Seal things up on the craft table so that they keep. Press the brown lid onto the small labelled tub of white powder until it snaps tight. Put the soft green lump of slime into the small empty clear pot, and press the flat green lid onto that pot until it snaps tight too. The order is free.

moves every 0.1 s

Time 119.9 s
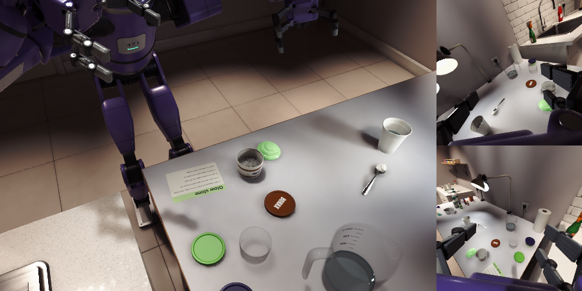C546 R466571380585534459452516414128e361606372 L561605452501523403403522504128e523614584

hold
hold
L502500499500500499500
L504501498500499497500
L506502497499499495500
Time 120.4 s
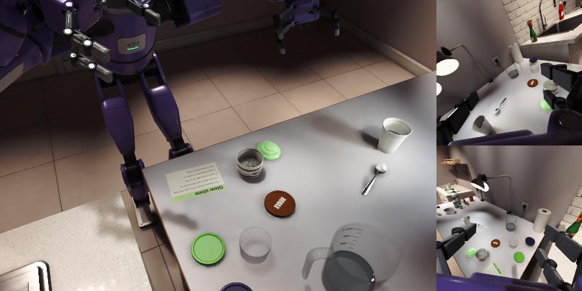C546 R466571380585534459452516414128e361606372 L562605451502523403403526504128e524614584

L508502496499499493500e503507497
L510503495499498492500e504506496
L512503494499497490500e505507494
L514502493499497487500e505509495
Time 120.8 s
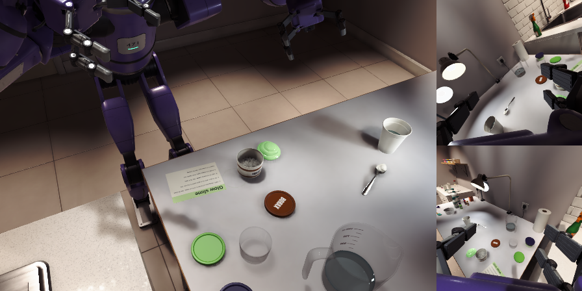C546 R466570380585534459452516414128e361606372 L567606448508520402408539500128e525617582

L515502492499497486500e507510492
L516501490498497484500
L517501489498497482500
L517500488498496480500e508510491
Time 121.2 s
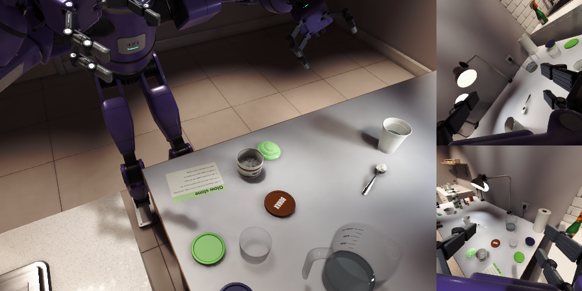C546 R466571380585534459452516414128e361606372 L573607444516515402419558496128e529621578

L517498487498496478500e509513489
L516496486498496476500e510513487
L514494485498496475500e511512486
L511491483497497473500
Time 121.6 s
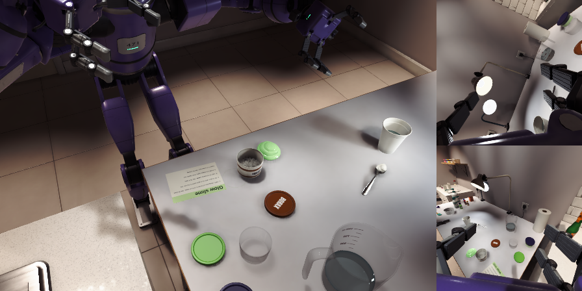C546 R466571380585534459452516414128e361606372 L580605437526502403450586489128e533627572

L508490482497497471500
L504488480497497469500e512514482
L500486479497497468500e512513481
L494485478497498467500e512512480
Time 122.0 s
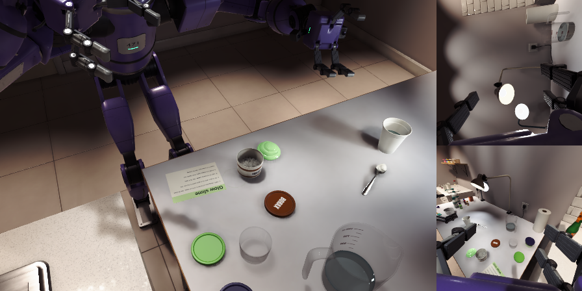C546 R466570380585534459452516414128e361606372 L581599428526484405496598483128e539633564

L488485477497498465500e512513479
L483485476496498463500
L477485475496499462500
L471486475496500461500
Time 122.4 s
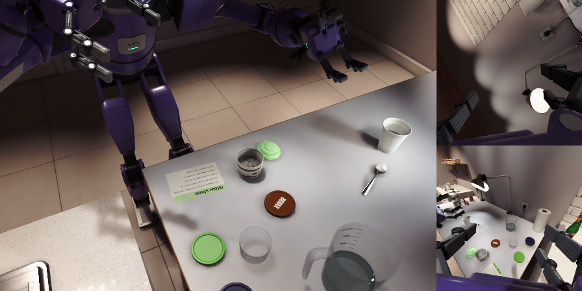C546 R466571380585534459452516414128e361606372 L573592417514466407551583477128e544639554

L464489476495501460500e514504477
L459493476495501459500e513505476
L454497476495502458500e513504475
L451502477495503458500e513502475
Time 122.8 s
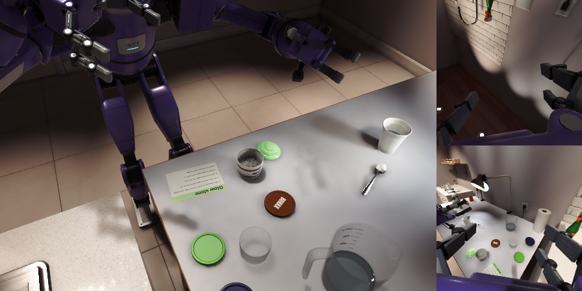C546 R466571380585534459452516414128e361606372 L554590407487458410589535471128e550641543

L449509478495503457500e513500475
L448515479494504457500e512499475
L449522480494505457500e512497475
L452528482494505456500e512496476
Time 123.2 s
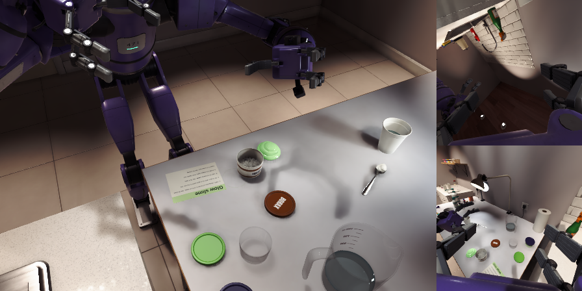C546 R466571380585534459452516414128e361606372 L531597397456468416589470465128e555642531

L456534484494505456500e511495477
L461538485495506457500e511493477
L467542486495507458500e511492477
L474545487496507459500e511490478
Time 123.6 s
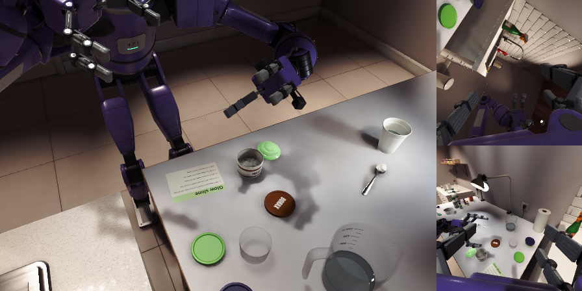C546 R466571380585534459452516414128e361606372 L514615391436496423548420465128e559641520

L482547488496507459500e509491479
L489547489496507460500e508491480
L496546490497507461500e508490481
L504543490498506463500e508489482
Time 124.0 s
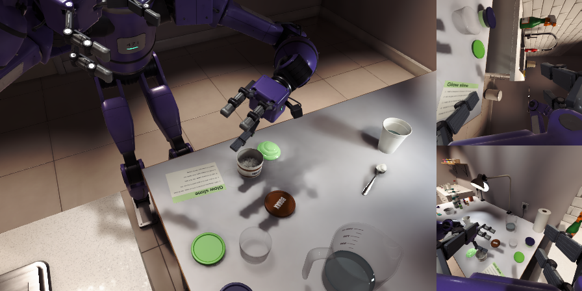C546 R466571380585534459452516414128e361606372 L510633387434526429497405468128e562638511

L510540490498506464500e508489483
L515536491498506466500e507489484
L520532491499505468500e505490485
L523527492500505469500e505490487
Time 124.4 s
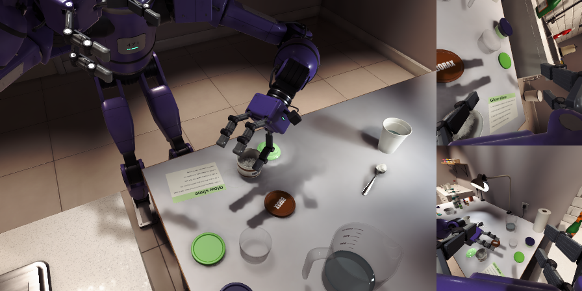C546 R466571380585534459452516414128e361606372 L516649382449555433447419474128e565634504

L524523492500504471500e504491487
L525519492500503474500e504492488
L526514493500503476500e503492489
L526511495501503478500e503493491
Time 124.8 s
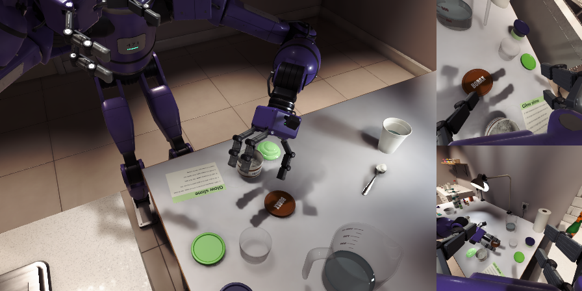C546 R466570380585534459452516414128e361606372 L529658379474572436415451479128e566630499

L524508495501502480500e502494491
L521506495501502482500
L519503496500501485500
L517502497500501488500
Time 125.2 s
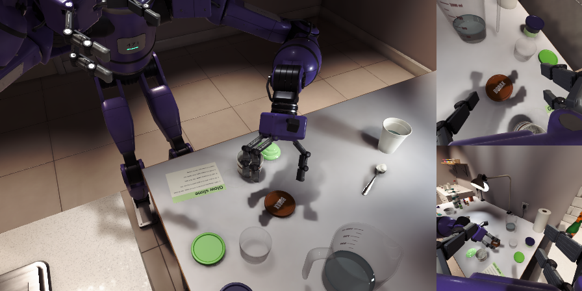C546 R466571380585534459452516414128e361606372 L537660377490577437406472481128e567627496

L513500498500501490500
L510500498501500493500
L506500499501500495500
L503500499
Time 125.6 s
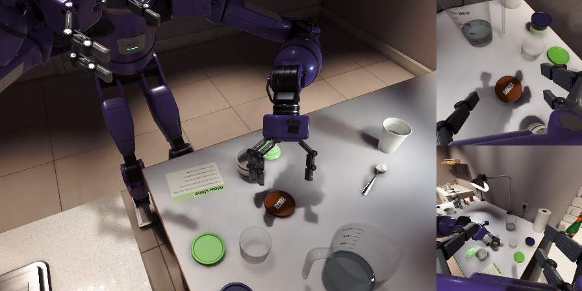C546 R466571380585534459452516414128e361606372 L542661376499578437403484482128e568626494

hold
L500500500
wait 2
L501508496500500500469
L501516492
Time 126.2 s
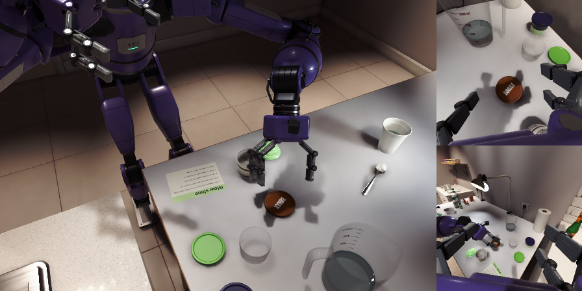C546 R466570380585534459452516414128e361606372 L542662375499578437403484482128e567627494

L501520491
L502519492
L502517494
L500515496
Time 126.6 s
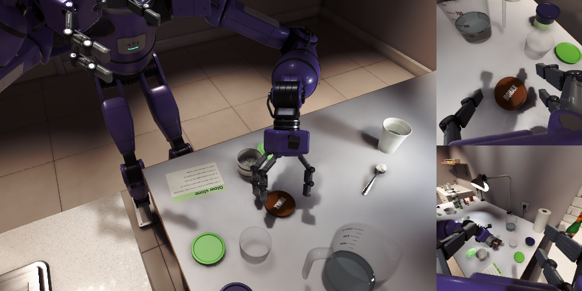C546 R466571380585534459452516414128e361606372 L543669372498578438403484482115e565632491

L501512498
L500509500
hold
L500501500
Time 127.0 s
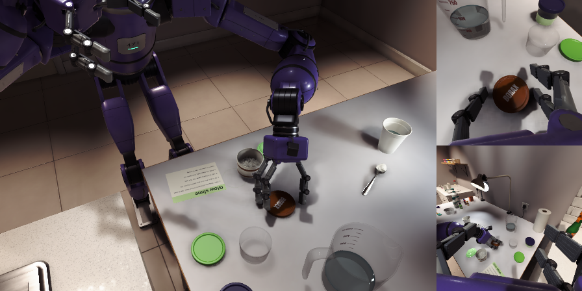C546 R466571380585534459452516414128e361606372 L543674371499578437403484482097e564634491

hold
hold
L500500500499500500474
hold
hold
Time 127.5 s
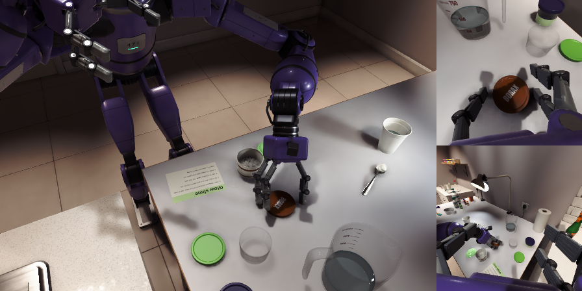C546 R466571380585534459452516414128e361606372 L543674371499577437403484482097e564634492

hold
hold
hold
hold
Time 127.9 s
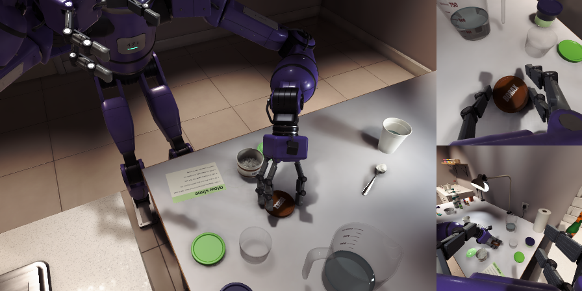C546 R466570380585534459452516414128e361606372 L543673371498577437403483483080e564633492

hold
hold
hold
L501492501
L500480504500501499500
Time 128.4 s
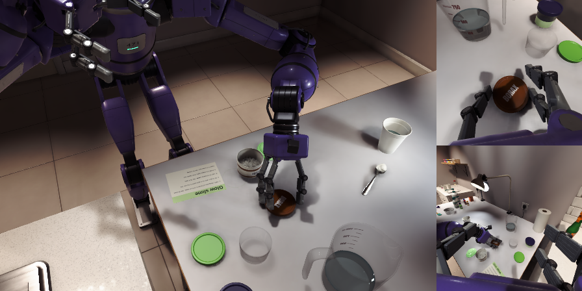C546 R466571380585534459452516414128e361606372 L543672371498577437403483482080e565633492

L496469511498505500500
L494466521497508500500
L492469530496510500500
L490474536496511501500
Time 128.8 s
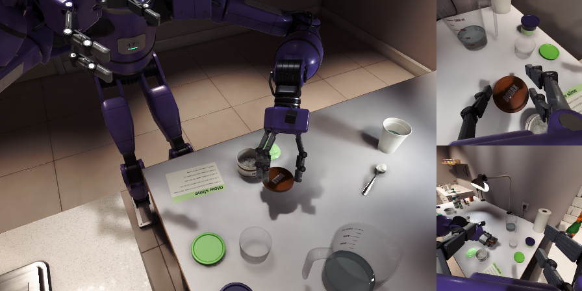C546 R466571380585534459452516414128e361606372 L540657382491574433402483495080e569623501

L489480540496511501500
L487485543495511501500e499468549
L486491543495511501500e493486551
L487495543496510501500e488501549
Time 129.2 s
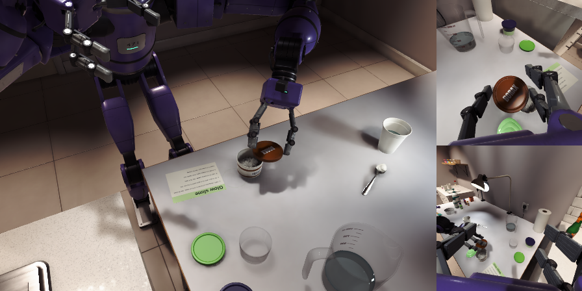C546 R466571380585534459452516414128e361606372 L535651401479569431402483512080e568612522

L488499543496510500500e483511548
L488501541496510500500
L489504534497508501500
L491508525498506501500
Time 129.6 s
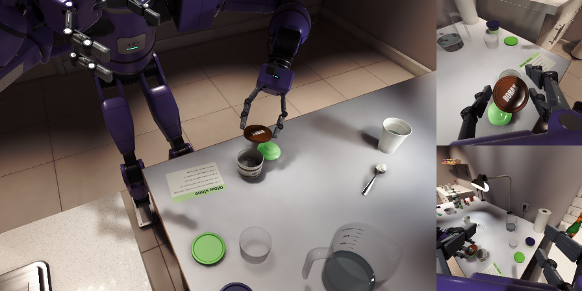C546 R466570380585534459452516414128e361606372 L530652417470565430405483526080e561617542

L496507513499504500500
L499503505
L500500501500500500500
L500500500
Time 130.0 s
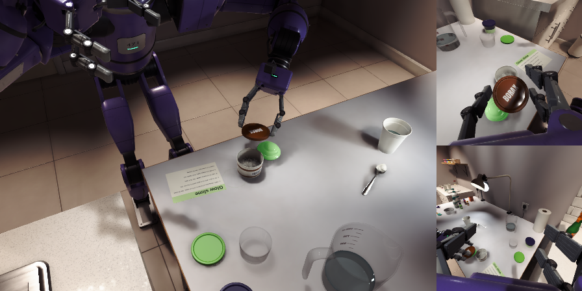C546 R466571380585534459452516414128e361606372 L529653419468565431405483528080e558620545

hold
hold
L497504487
L493508475
L493510472
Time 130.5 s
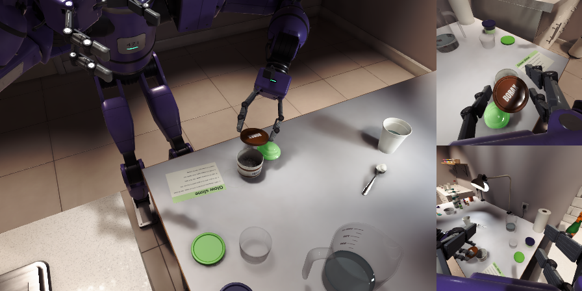C546 R466570381585534459452516414128e361606372 L528654415468565431405483528080e561619540

L494510476
L495508481
L496507485
L497505489
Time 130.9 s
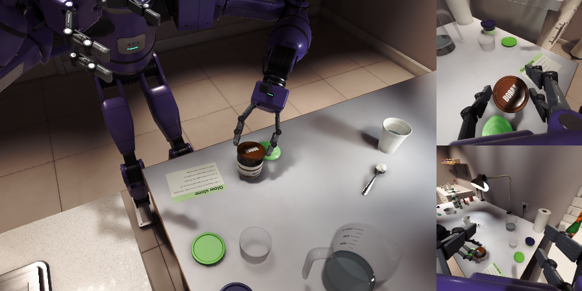C546 R466570380585534459452516414128e361606372 L525659406468565431405484528080e564621530

L497503491
L498501492501500500500
L498501493503500500500
L499502494507500498500
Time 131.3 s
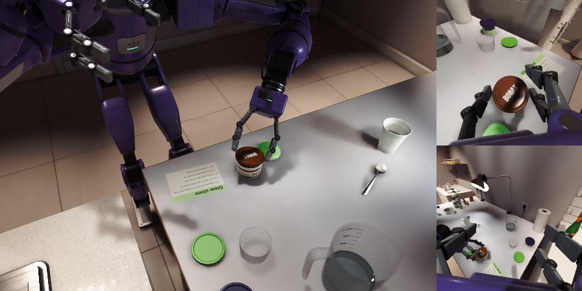C546 R466570380585534459452516414128e361606372 L524660401468566432405483528080e566622525

L499504496510500497500
L499505497510500497500
L500505498509500498500
L500504499
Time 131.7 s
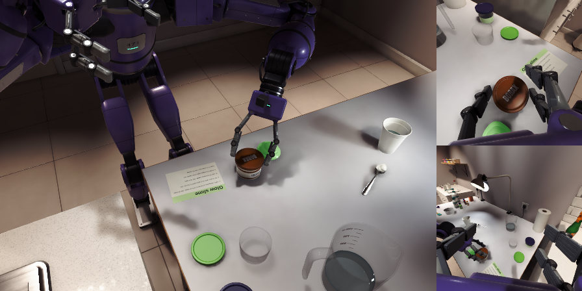C546 R466571380585534459452516414128e361606372 L524662400471576442405483525080e568620515

L500504500
hold
hold
L500504500501500500500
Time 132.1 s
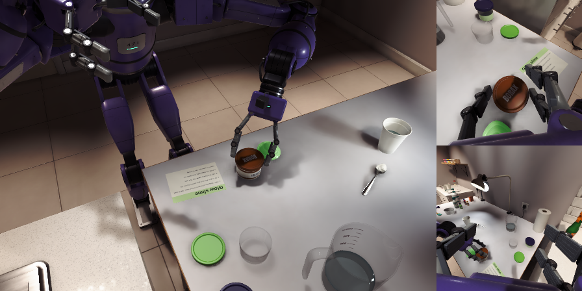C546 R466570380585534459452516414128e361606372 L524662400471577443405483525080e568620515

hold
hold
L500508501
L500513501
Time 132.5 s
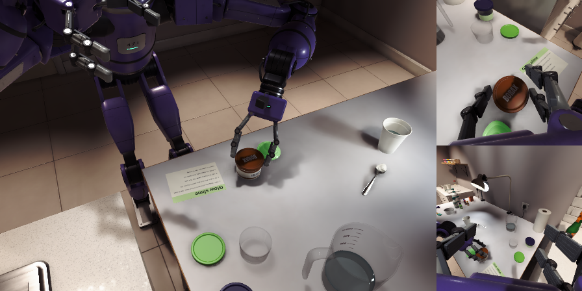C546 R466570380585534459452516414128e361606372 L524662399471577443405483525080e568620514

L500518501
L500522500
hold
L500521500
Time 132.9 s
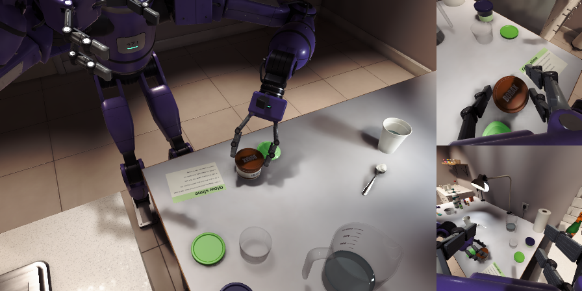C546 R466570381585533459452516414128e361606372 L524662400470576442405482526080e568620515

L500512500502500499500
L500504500
L500502500
hold
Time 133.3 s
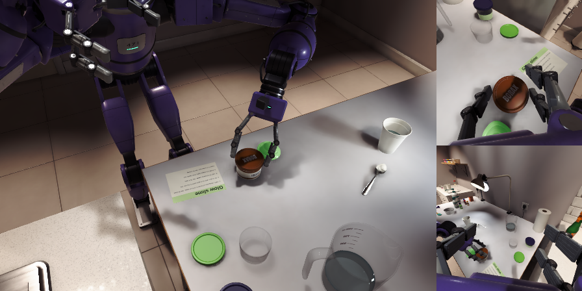C546 R466571380585534459452516414128e361606372 L524662399471577444405482525080e568620514

L500502501
hold
L500502501500500499514
hold
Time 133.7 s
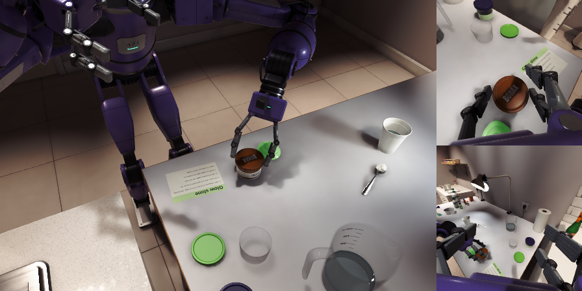C546 R466570380585534459452516414128e361606372 L524662400471577443405483525080e568620514

hold
hold
hold
L500500500
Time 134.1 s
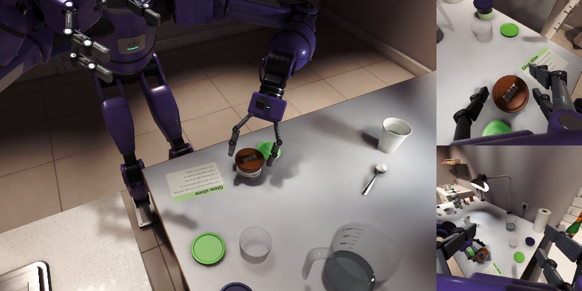C546 R466571380585534459452516414128e361606372 L524663400471577443405483525094e568620514

L501498501
L505488506500501501500
L511480514500503502500
L520482525499505503500
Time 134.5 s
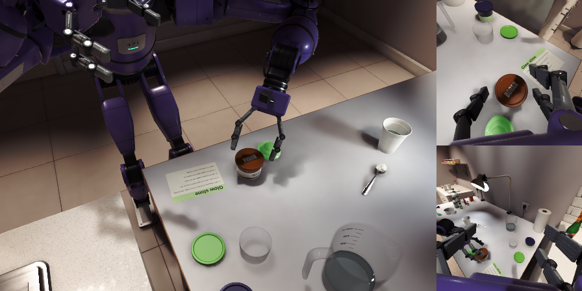C546 R466571380585534459452516414128e361606372 L525659402470577444405482526094e569615518

L526490533499506504500
L529499536500507504500
L528506534500507504500
L523511527499506504500
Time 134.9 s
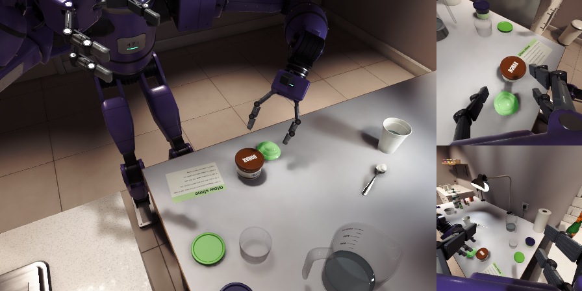C546 R466570380585534459452516414128e361606372 L538656417459574447410477536094e564614535

L516513518500504503500
L508509509
L503504503500501500500
hold
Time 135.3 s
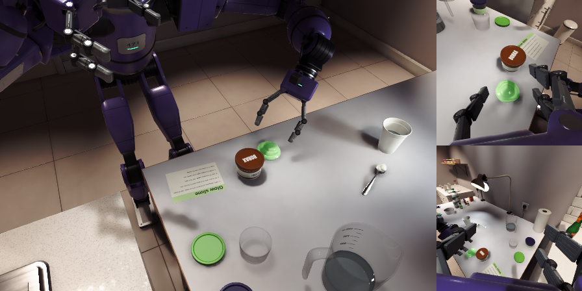C546 R466571380585534459452516414128e361606372 L543660422455573448412474540094e562618538

hold
hold
L497509495501500500500
L495518491
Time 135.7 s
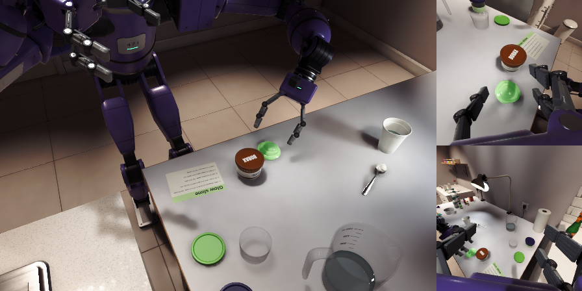C546 R466570380585534459452516414128e361606372 L542662421455573449412474540094e562619537

L495521491
L496520494
L498516497
L499512498
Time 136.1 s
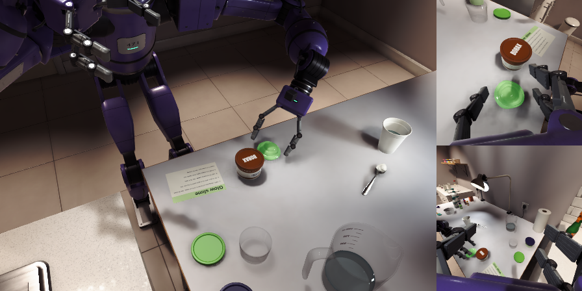C546 R466570380585534459452516414128e361606372 L540670419455573449412474540094e562622535

L500507499
hold
hold
hold
L500502500500500500460
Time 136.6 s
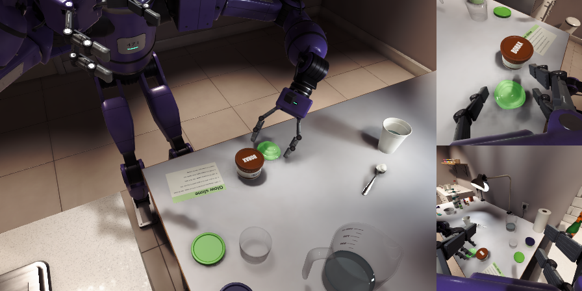C546 R466570380585534459452516414128e361606372 L540672419455573449412474540094e562623534

L500503500500500500460
L500502500500500500460
hold
hold
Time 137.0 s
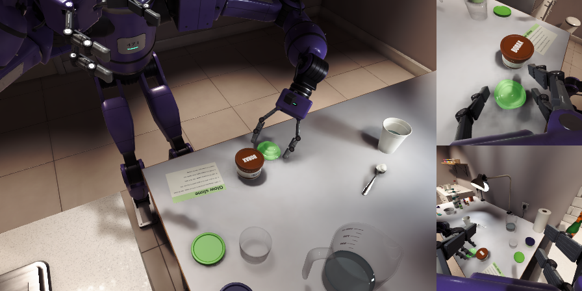C546 R466571380585534459452516414128e361606372 L540672419455573449412474540084e562623534

L500500500500500500460
L500500500500500500460
L500500500500500500490
L500500500500500500490
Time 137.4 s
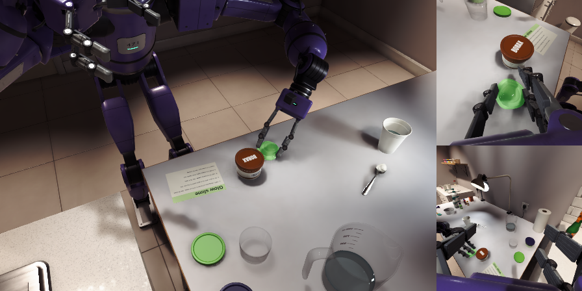C546 R466571380585534459452516414128e361606372 L540672419455573449412474540046e562623534

L500500500500500500490
L500501500500500500490
L500501500500500500490
L500500500500500500490
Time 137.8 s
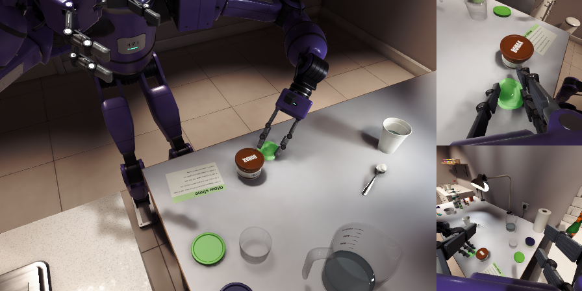C546 R466571380585534459452516414128e361606372 L540672419454573449412474540038e562623534

L501501500500500499490
L501501500500500500490
L501501500500500500490
L502501499499499499490
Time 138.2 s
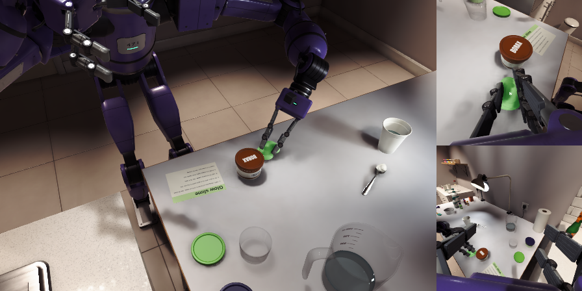C546 R466570380585534459452516414128e361606372 L540672419454573449413473540026e562623534

L502502499
L501502499500500499500
hold
hold
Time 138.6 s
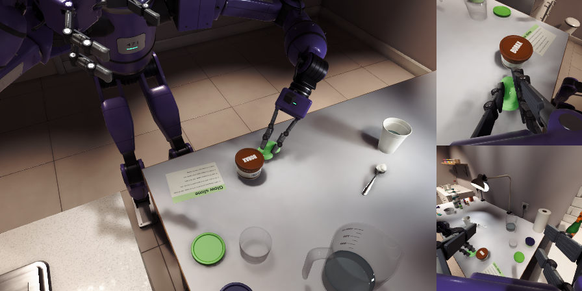C546 R466570380585534459452516414128e361606372 L540672419455573449412473540022e562623534

L504489500499499499490
L506475500499498499490e501491504
L503463494500496500508
L499457485500492500500
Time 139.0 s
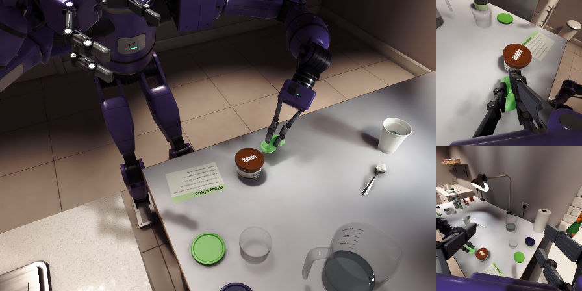C546 R466570380585534459452516414128e361606372 L542662418457573447411474537013e563619535

L495461471500490500500
L490470460500490500500
L488479455499490500500
L487486455499490500500e510497459
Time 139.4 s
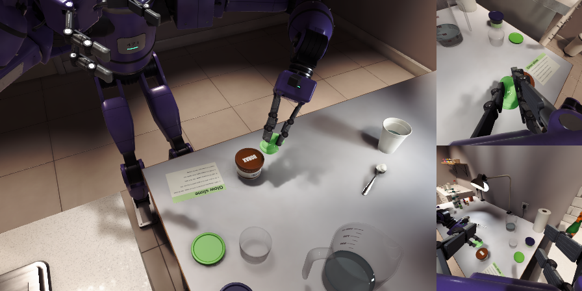C546 R466571380585534459452516414128e361606372 L538649402466573441406474523022e569607522

L486492454499490500500e506516453
L484497450499490500500e503525448
L483500448500490500500
L482503449500490500500
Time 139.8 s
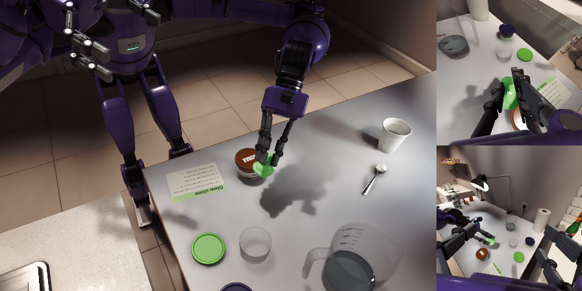C546 R466571380585534459452516414128e361606372 L531647381475574437404474508022e570616500

L481505450499490500500
L481508452499490500500
L485510460499491500500
L488511469500493500500
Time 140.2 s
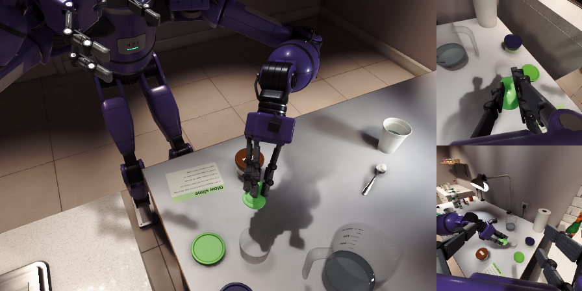C546 R466571380585534459452516414128e361606372 L525649363483573434404474496022e565626478

L493508482500496500500
L497504493
hold
hold
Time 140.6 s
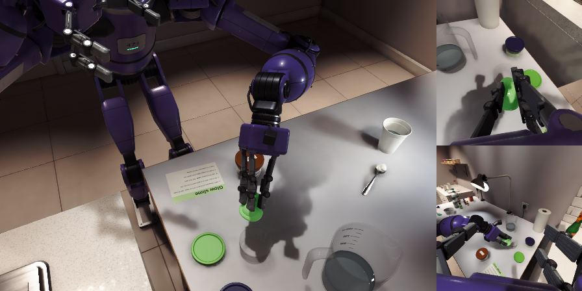C546 R466571380585534459452516414128e361606372 L522652356487573433404474491022e563629472

hold
L501503486
L502505471
L503507465
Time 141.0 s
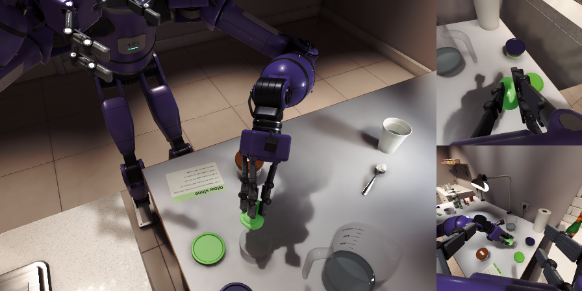C546 R466570380585534459452516414128e361606372 L523653350487573433404474491022e560630467

L503508468
L502510477
L501512486
L501508494
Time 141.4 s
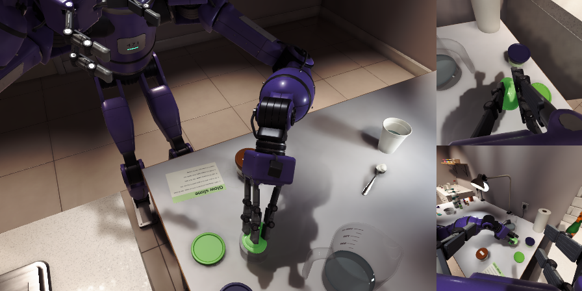C546 R466571380585534459452516414128e361606372 L524657340486573433404474491022e556632459

hold
hold
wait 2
L500500500500500500540
L500500500500500500540
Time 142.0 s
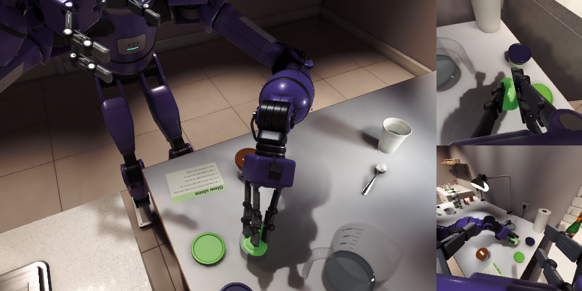C546 R466571380585534459452516414128e361606372 L524658339487573433404474491022e556632459

L500500500500500500540
L500500500500500500540
L500500500500500500540
L500500500500500500540
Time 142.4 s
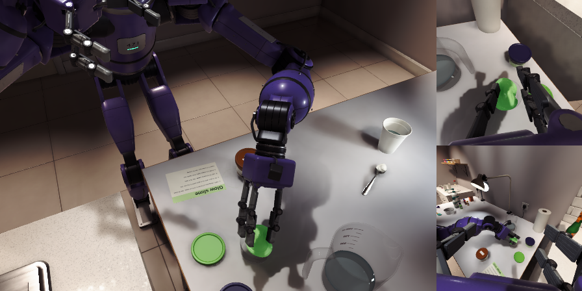C546 R466571380585534459452516414128e361606372 L524658339487573433404474491054e556632459

L500500500500500500527
hold
hold
hold
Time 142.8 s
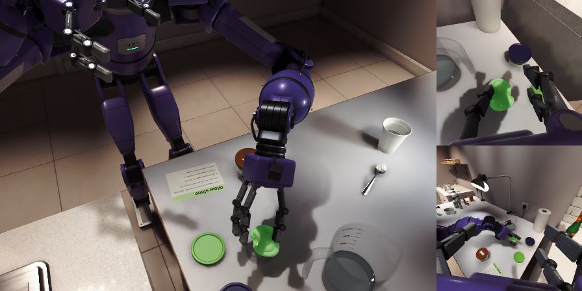C546 R466571380585534459452516414128e361606372 L524658339487573433404474491072e556632459

hold
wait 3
L506489499
L513480498
L524482496
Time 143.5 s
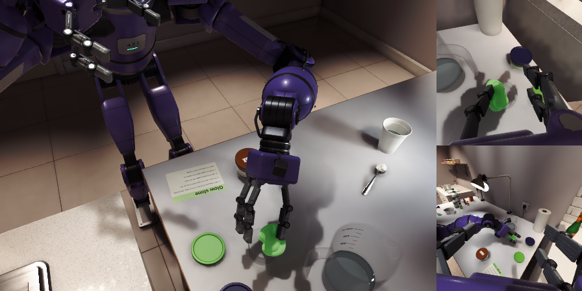C546 R466571380585534459452516414128e361606372 L527654339487573433404474491072e557630459

L532492494
L532502494
L525508495
L513506498
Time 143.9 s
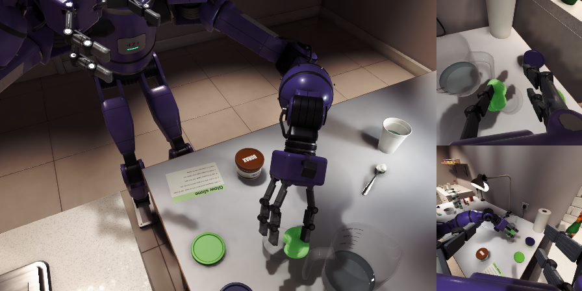C546 R466571380585534459452516414128e361606372 L539654336486573433404474491072e558627459

L504502499
hold
hold
hold
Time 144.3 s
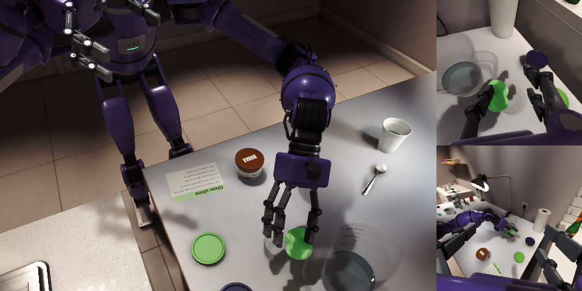C546 R466571380585534459452516414128e361606372 L540654336487573433404474491072e558627459

L496495502
L491490504
L487489504
L486493505
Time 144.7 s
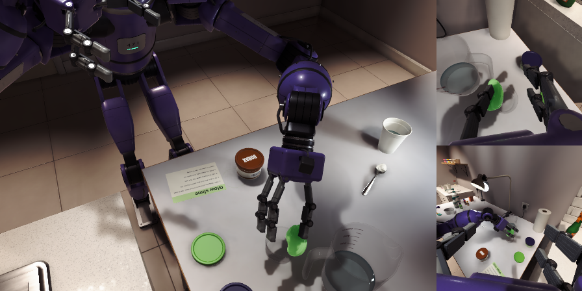C546 R466570380585534459452516414128e361606372 L536651338487573433404474491072e558627460

L485497505
L486499505
L492499503
hold
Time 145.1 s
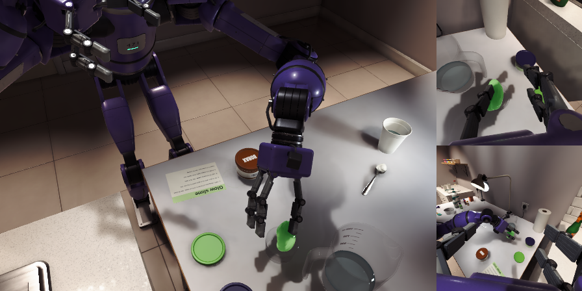C546 R466571380585534459452516414128e361606372 L531650339487573433404474491072e558627460

L500500500
hold
hold
hold
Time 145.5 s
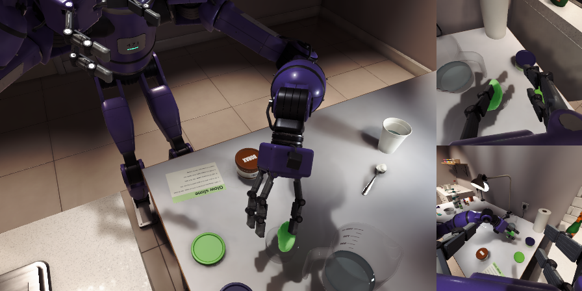C546 R466571380585534459452516414128e361606372 L531650339487573433404474491072e558627460

hold
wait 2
L499508500
L499516500
L499521500
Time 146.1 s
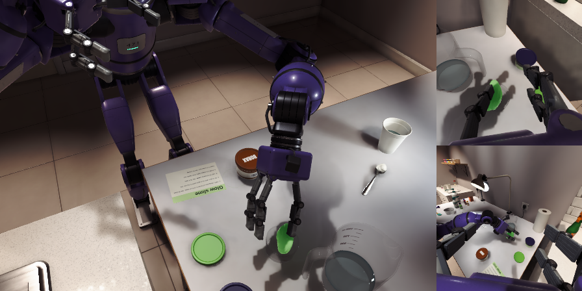C546 R466571380585534459452516414128e361606372 L531653339487573433404474491072e558629460

L499520500
L498520500
L498520500
L499519500
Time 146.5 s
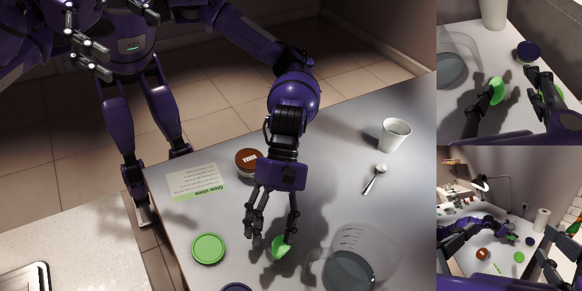C546 R466571380585534459452516414128e361606372 L531662339487573433404474491072e557633462

L499516500
L499510500
hold
hold
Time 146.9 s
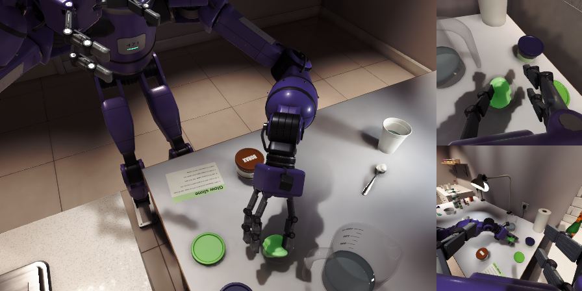C546 R466571380585534459452516414128e361606372 L530666339487573433404474491072e556635462

hold
hold
hold
hold
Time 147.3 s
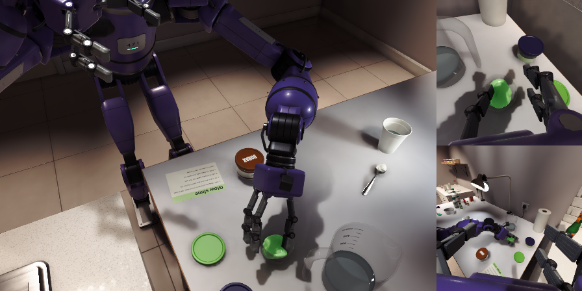C546 R466571380585534459452516414128e361606372 L530666339487573433404474491072e556635462

hold
hold
hold
hold
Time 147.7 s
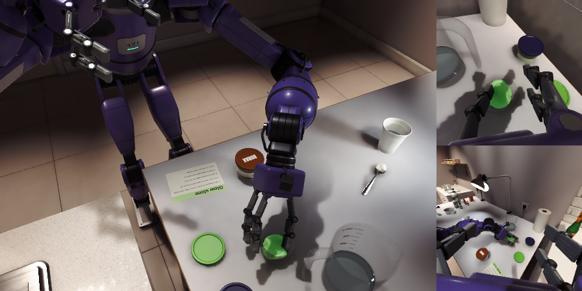C546 R466571380585534459452516414128e361606372 L530666339487573433404474491072e556635462

hold
hold
hold
hold
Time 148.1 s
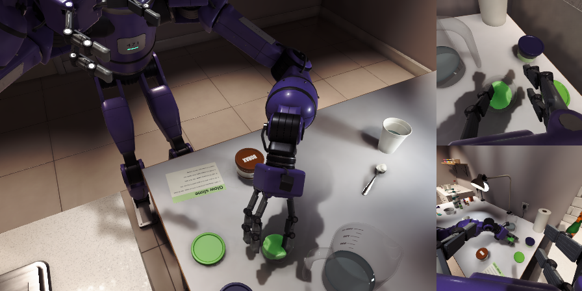C546 R466571380585534459452516414128e361606372 L530666339487573433404474491072e556635462

hold
L491501500
L483502500
L479502500
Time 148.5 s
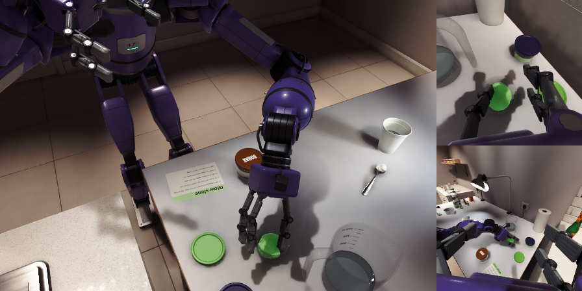C546 R466571380585534459452516414128e361606372 L527667339487573433404474491072e555636461

L480502500
L481502499
L484500499
L491495500
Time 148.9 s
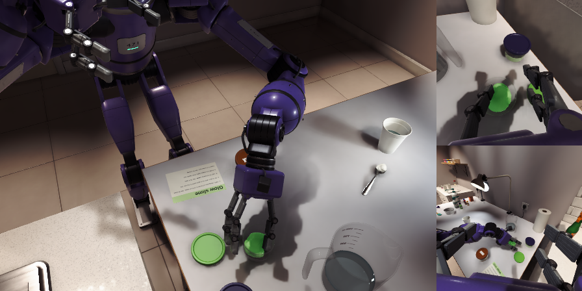C546 R466571380585534459452516414128e361606372 L519667339487573433404474491072e553637459

L497490500
L500487500
L500488500
L500493500
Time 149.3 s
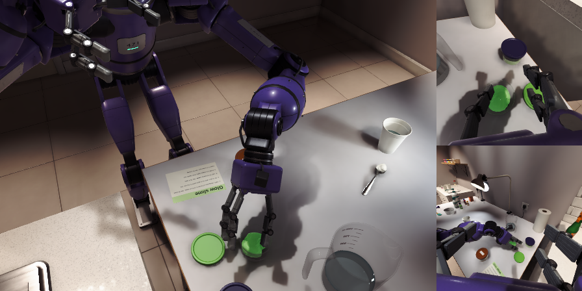C546 R466571380585534459452516414128e361606372 L518662339487573433404474491072e553636458

hold
hold
L501494500
L501488500
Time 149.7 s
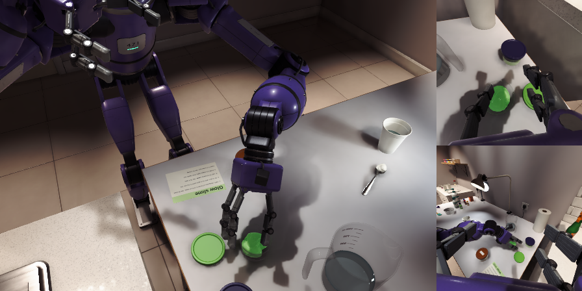C546 R466571380585534459452516414128e361606372 L518661339487573433404474491072e554635458

L500486500
L499488500
L500493500
hold
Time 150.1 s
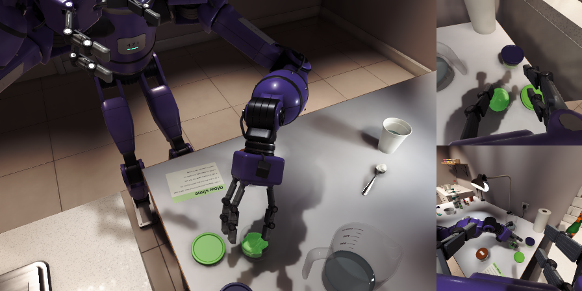C546 R466571380585534459452516414128e361606372 L518656339487573433404474491072e554633457

L500500500
hold
hold
L494490501500498500526
L487483504500495499500
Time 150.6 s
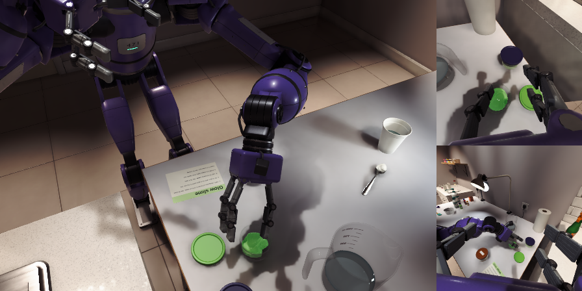C546 R466571380585534459452516414128e361606372 L517655340487573433404474490072e554632457

L479487506499491498500
L473499508499487497500
L471506508500485497500
L471510508500484497500
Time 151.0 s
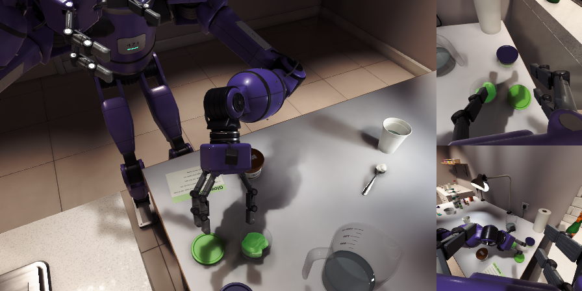C546 R466571380585534459452516414128e361606372 L505653343505573431407478470098e549635451

L473513507499485497500
L476515506499486497500
L482515503499488497500e480509485
L488514500500491498500e487501487
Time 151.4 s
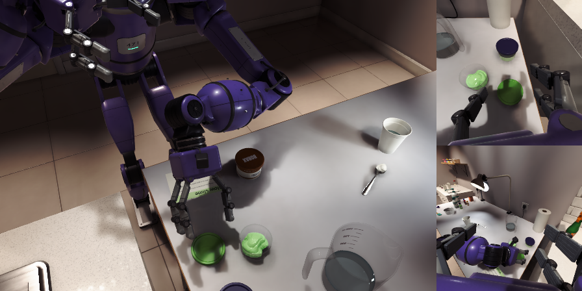C546 R466570380585534459452516414128e361606372 L496659345522571433414481452098e540641444

L495509499500495499500e495498493
L499503500
hold
hold
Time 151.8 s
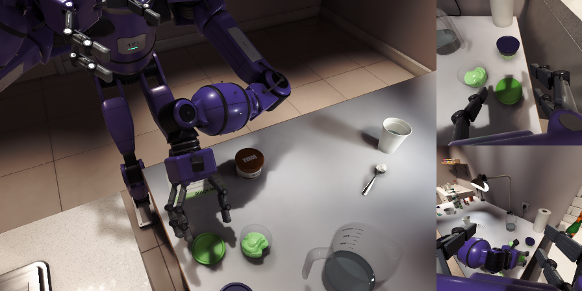C546 R466571380585534459452516414128e361606372 L495661345524570433415482450098e538640442

L500500500
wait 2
L502508497
L505516493
L506520491
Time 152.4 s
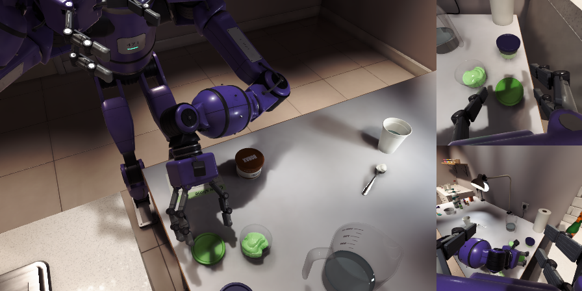C546 R466571380585534459452516414128e361606372 L496664344524571433415482450098e538641443

L505519492
L503517495
L501515497
L501511498
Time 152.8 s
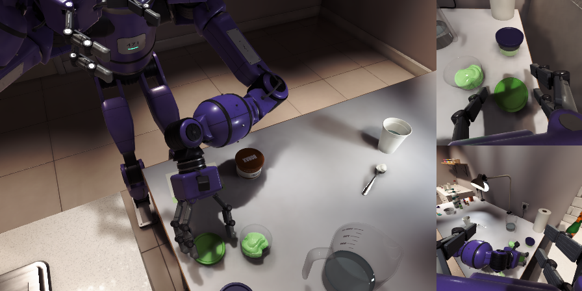C546 R466571380585534459452516414128e361606372 L497672341524571433415482450098e537644444

L501509499
L500505500
hold
hold
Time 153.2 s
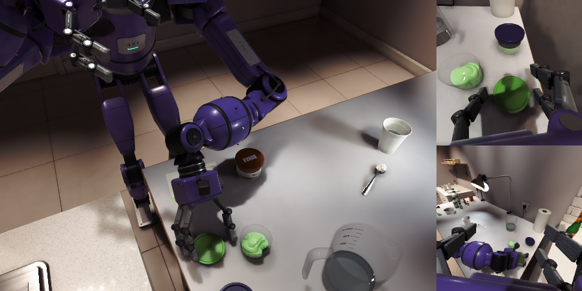C546 R466570380585534459452516414128e361606372 L498674341524571433415482450098e537645445

hold
L500500500500500500473
hold
hold
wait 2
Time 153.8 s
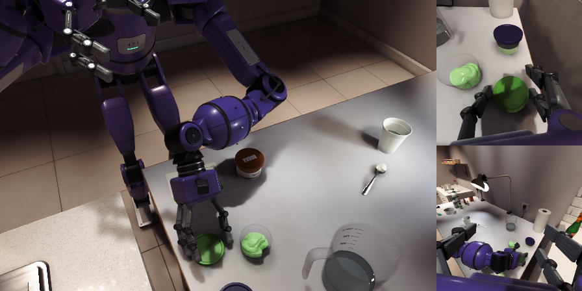C546 R466570380585534459452516414128e361606372 L497673341524570433415481450080e537645445

hold
hold
hold
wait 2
L498491502500501499500
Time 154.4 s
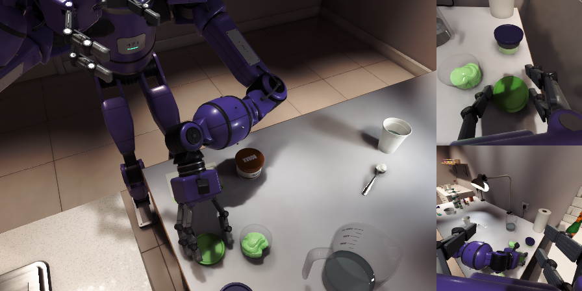C546 R466570380585534459452516414128e361606372 L497673341523570433415481450079e537645445

L496478505500503499500
L502466511497508499500
L513463518495512499500
L527468523494515499500
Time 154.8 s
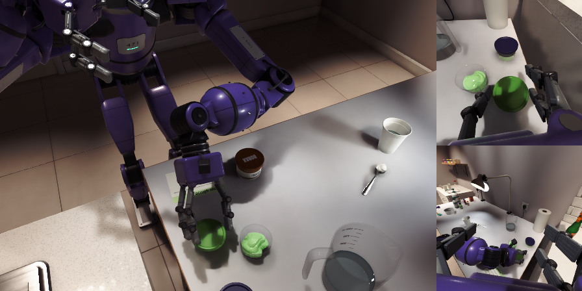C546 R466570380585534459452516414128e361606372 L499661346517567428410481461079e544640449

R501500500 L536477526494516498500e547476554
L541485526493516498500e544473561
L541490524494515499500e536473562
L536497519495512499500e525476552
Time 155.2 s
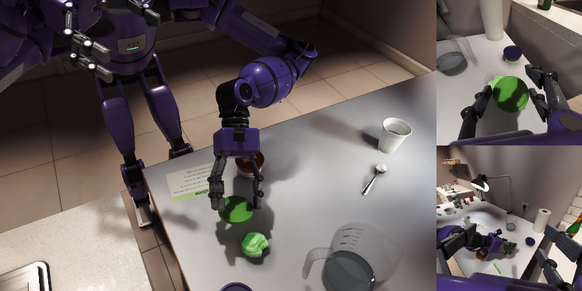C546 R466571380585534459452516414128e361606372 L513654355503561421404481482079e563629474

L528502512496509499500e516480538
L515503505497505499500
L505501501
L501501500
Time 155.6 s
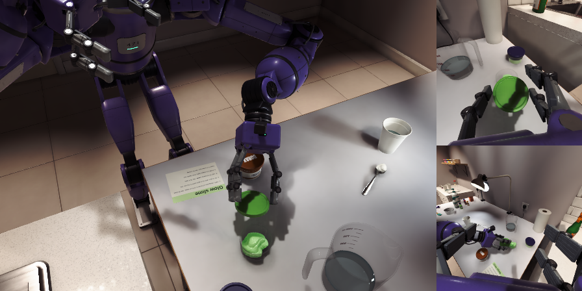C546 R466571380585534459452516414128e361606372 L523654360494556418402481494079e567624484

R499500500
hold
R500500500
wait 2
L501504487
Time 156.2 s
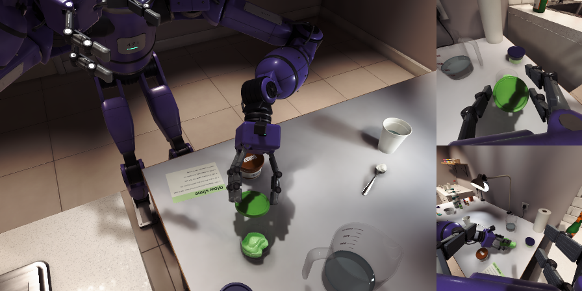C546 R466571380585534459452516414128e361606372 L523654360494556418402481494079e567624484

L501508475501500500500
L501511471
L502510475500500500500
L503508481
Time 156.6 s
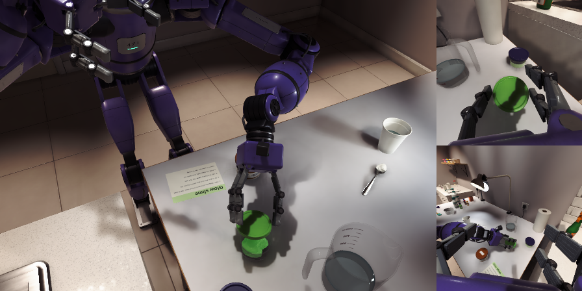C546 R466571380585534459452516414128e361606372 L523658347494557418402481494079e563629475

L502507485
L501505488
L501503491e498499493
L501501492501500500500
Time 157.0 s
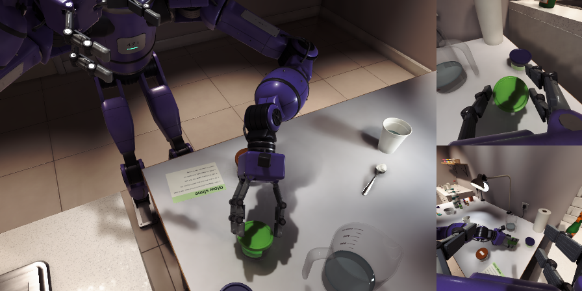C546 R466570380585534459452516414128e361606372 L524660342494557418402481494079e561630471

L501501493502500500500
L500502494506500501500
L501504496511500501500
L501504497511500501500
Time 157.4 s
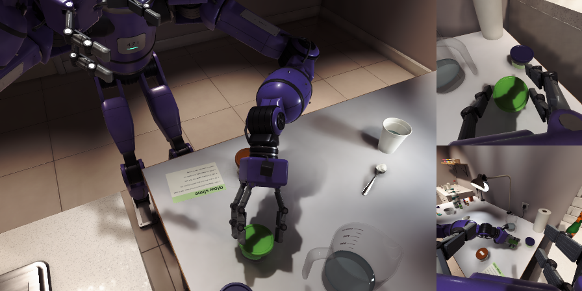C546 R466571380585534459452516414128e361606372 L524661340493566425402481492079e561627465

L500504498509500501500
L500504499506500501500
L500504500
hold
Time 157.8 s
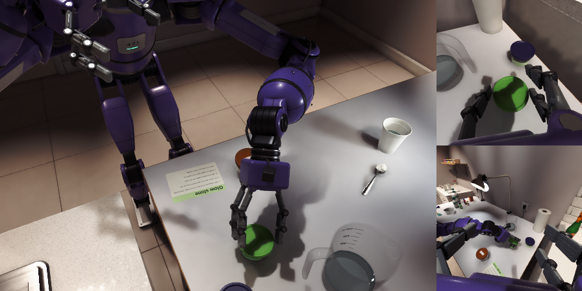C546 R466570380585534459452516414128e361606372 L524662340493571430402481491079e560624461

hold
L500509500
L500513500
L500518501
L500523501
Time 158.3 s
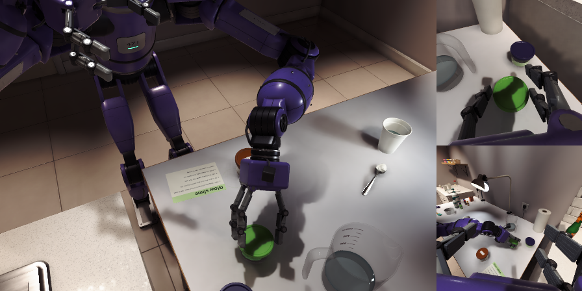C546 R466570381585533459452516414128e361606372 L524662340493570429402481491079e560625462

L500523500
L500521500
L500513500
L500505500
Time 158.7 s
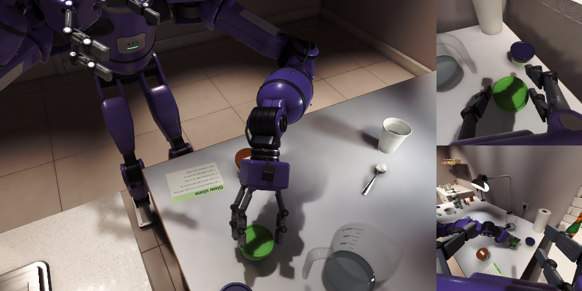C546 R466570381585534459452516414128e361606372 L524662340493569428402481491079e560625462

L500503500
hold
hold
L500500500500500500500
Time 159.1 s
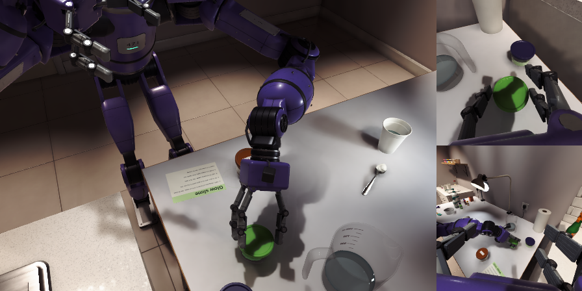C546 R466570380585534459452516414128e361606372 L524662340493571430402481491079e559625461

hold
hold
hold
L500500500500500500518
hold
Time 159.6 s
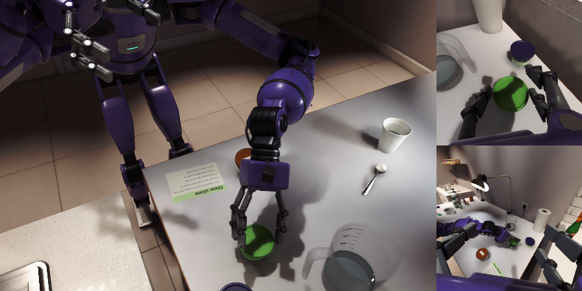C546 R466570380585534459452516414128e361606372 L524662340493571430402481491079e560625461

hold
hold
hold
hold
L500495501
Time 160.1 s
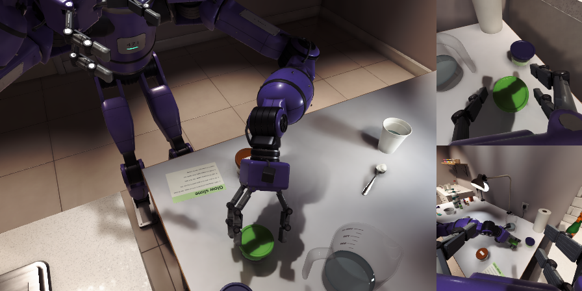C546 R466570380585534459452516414128e361606372 L524662340493571430402481491097e560625461

L501484504
L502473510
L502466518
L503463523
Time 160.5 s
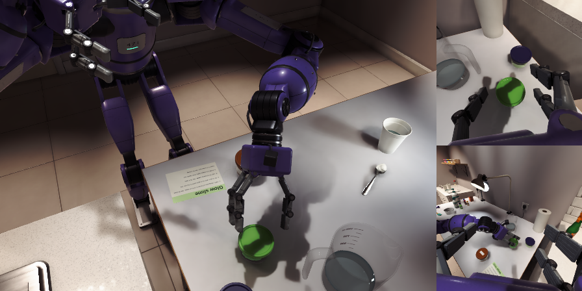C546 R466571380585534459452516414128e361606372 L525652344493570429402481491097e563620464

L503464527
L503468527
L503474523
L502482516
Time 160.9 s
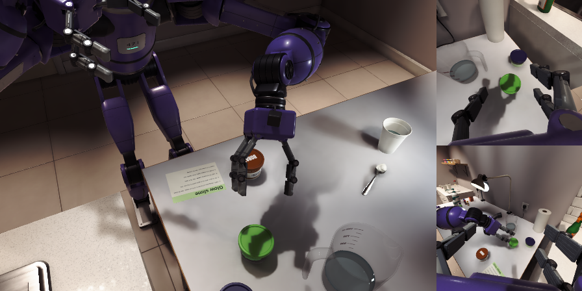C546 R466570380585534459452516414128e361606372 L526638355493570429402481491097e567612473

L501491507
hold
hold
hold
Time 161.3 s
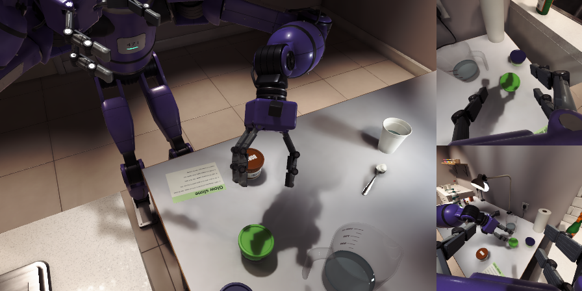C546 R466571380585534459452516414128e361606372 L527635357493571430402481491097e568610474

hold
hold
L500500500
hold
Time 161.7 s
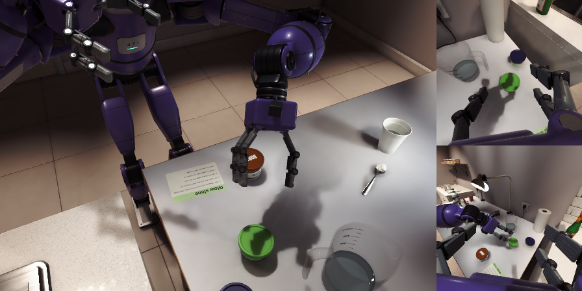C546 R466571380585534459452516414128e361606372 L527635357493571430402481491097e568610474

hold
hold
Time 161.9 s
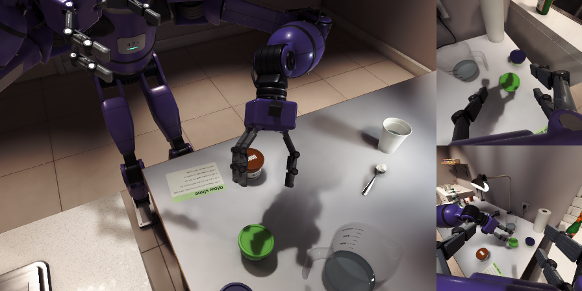C546 R466570380585534459452516414128e361606372 L526635357493571430402481491097e568610474

hold
hold
hold
hold
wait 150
done
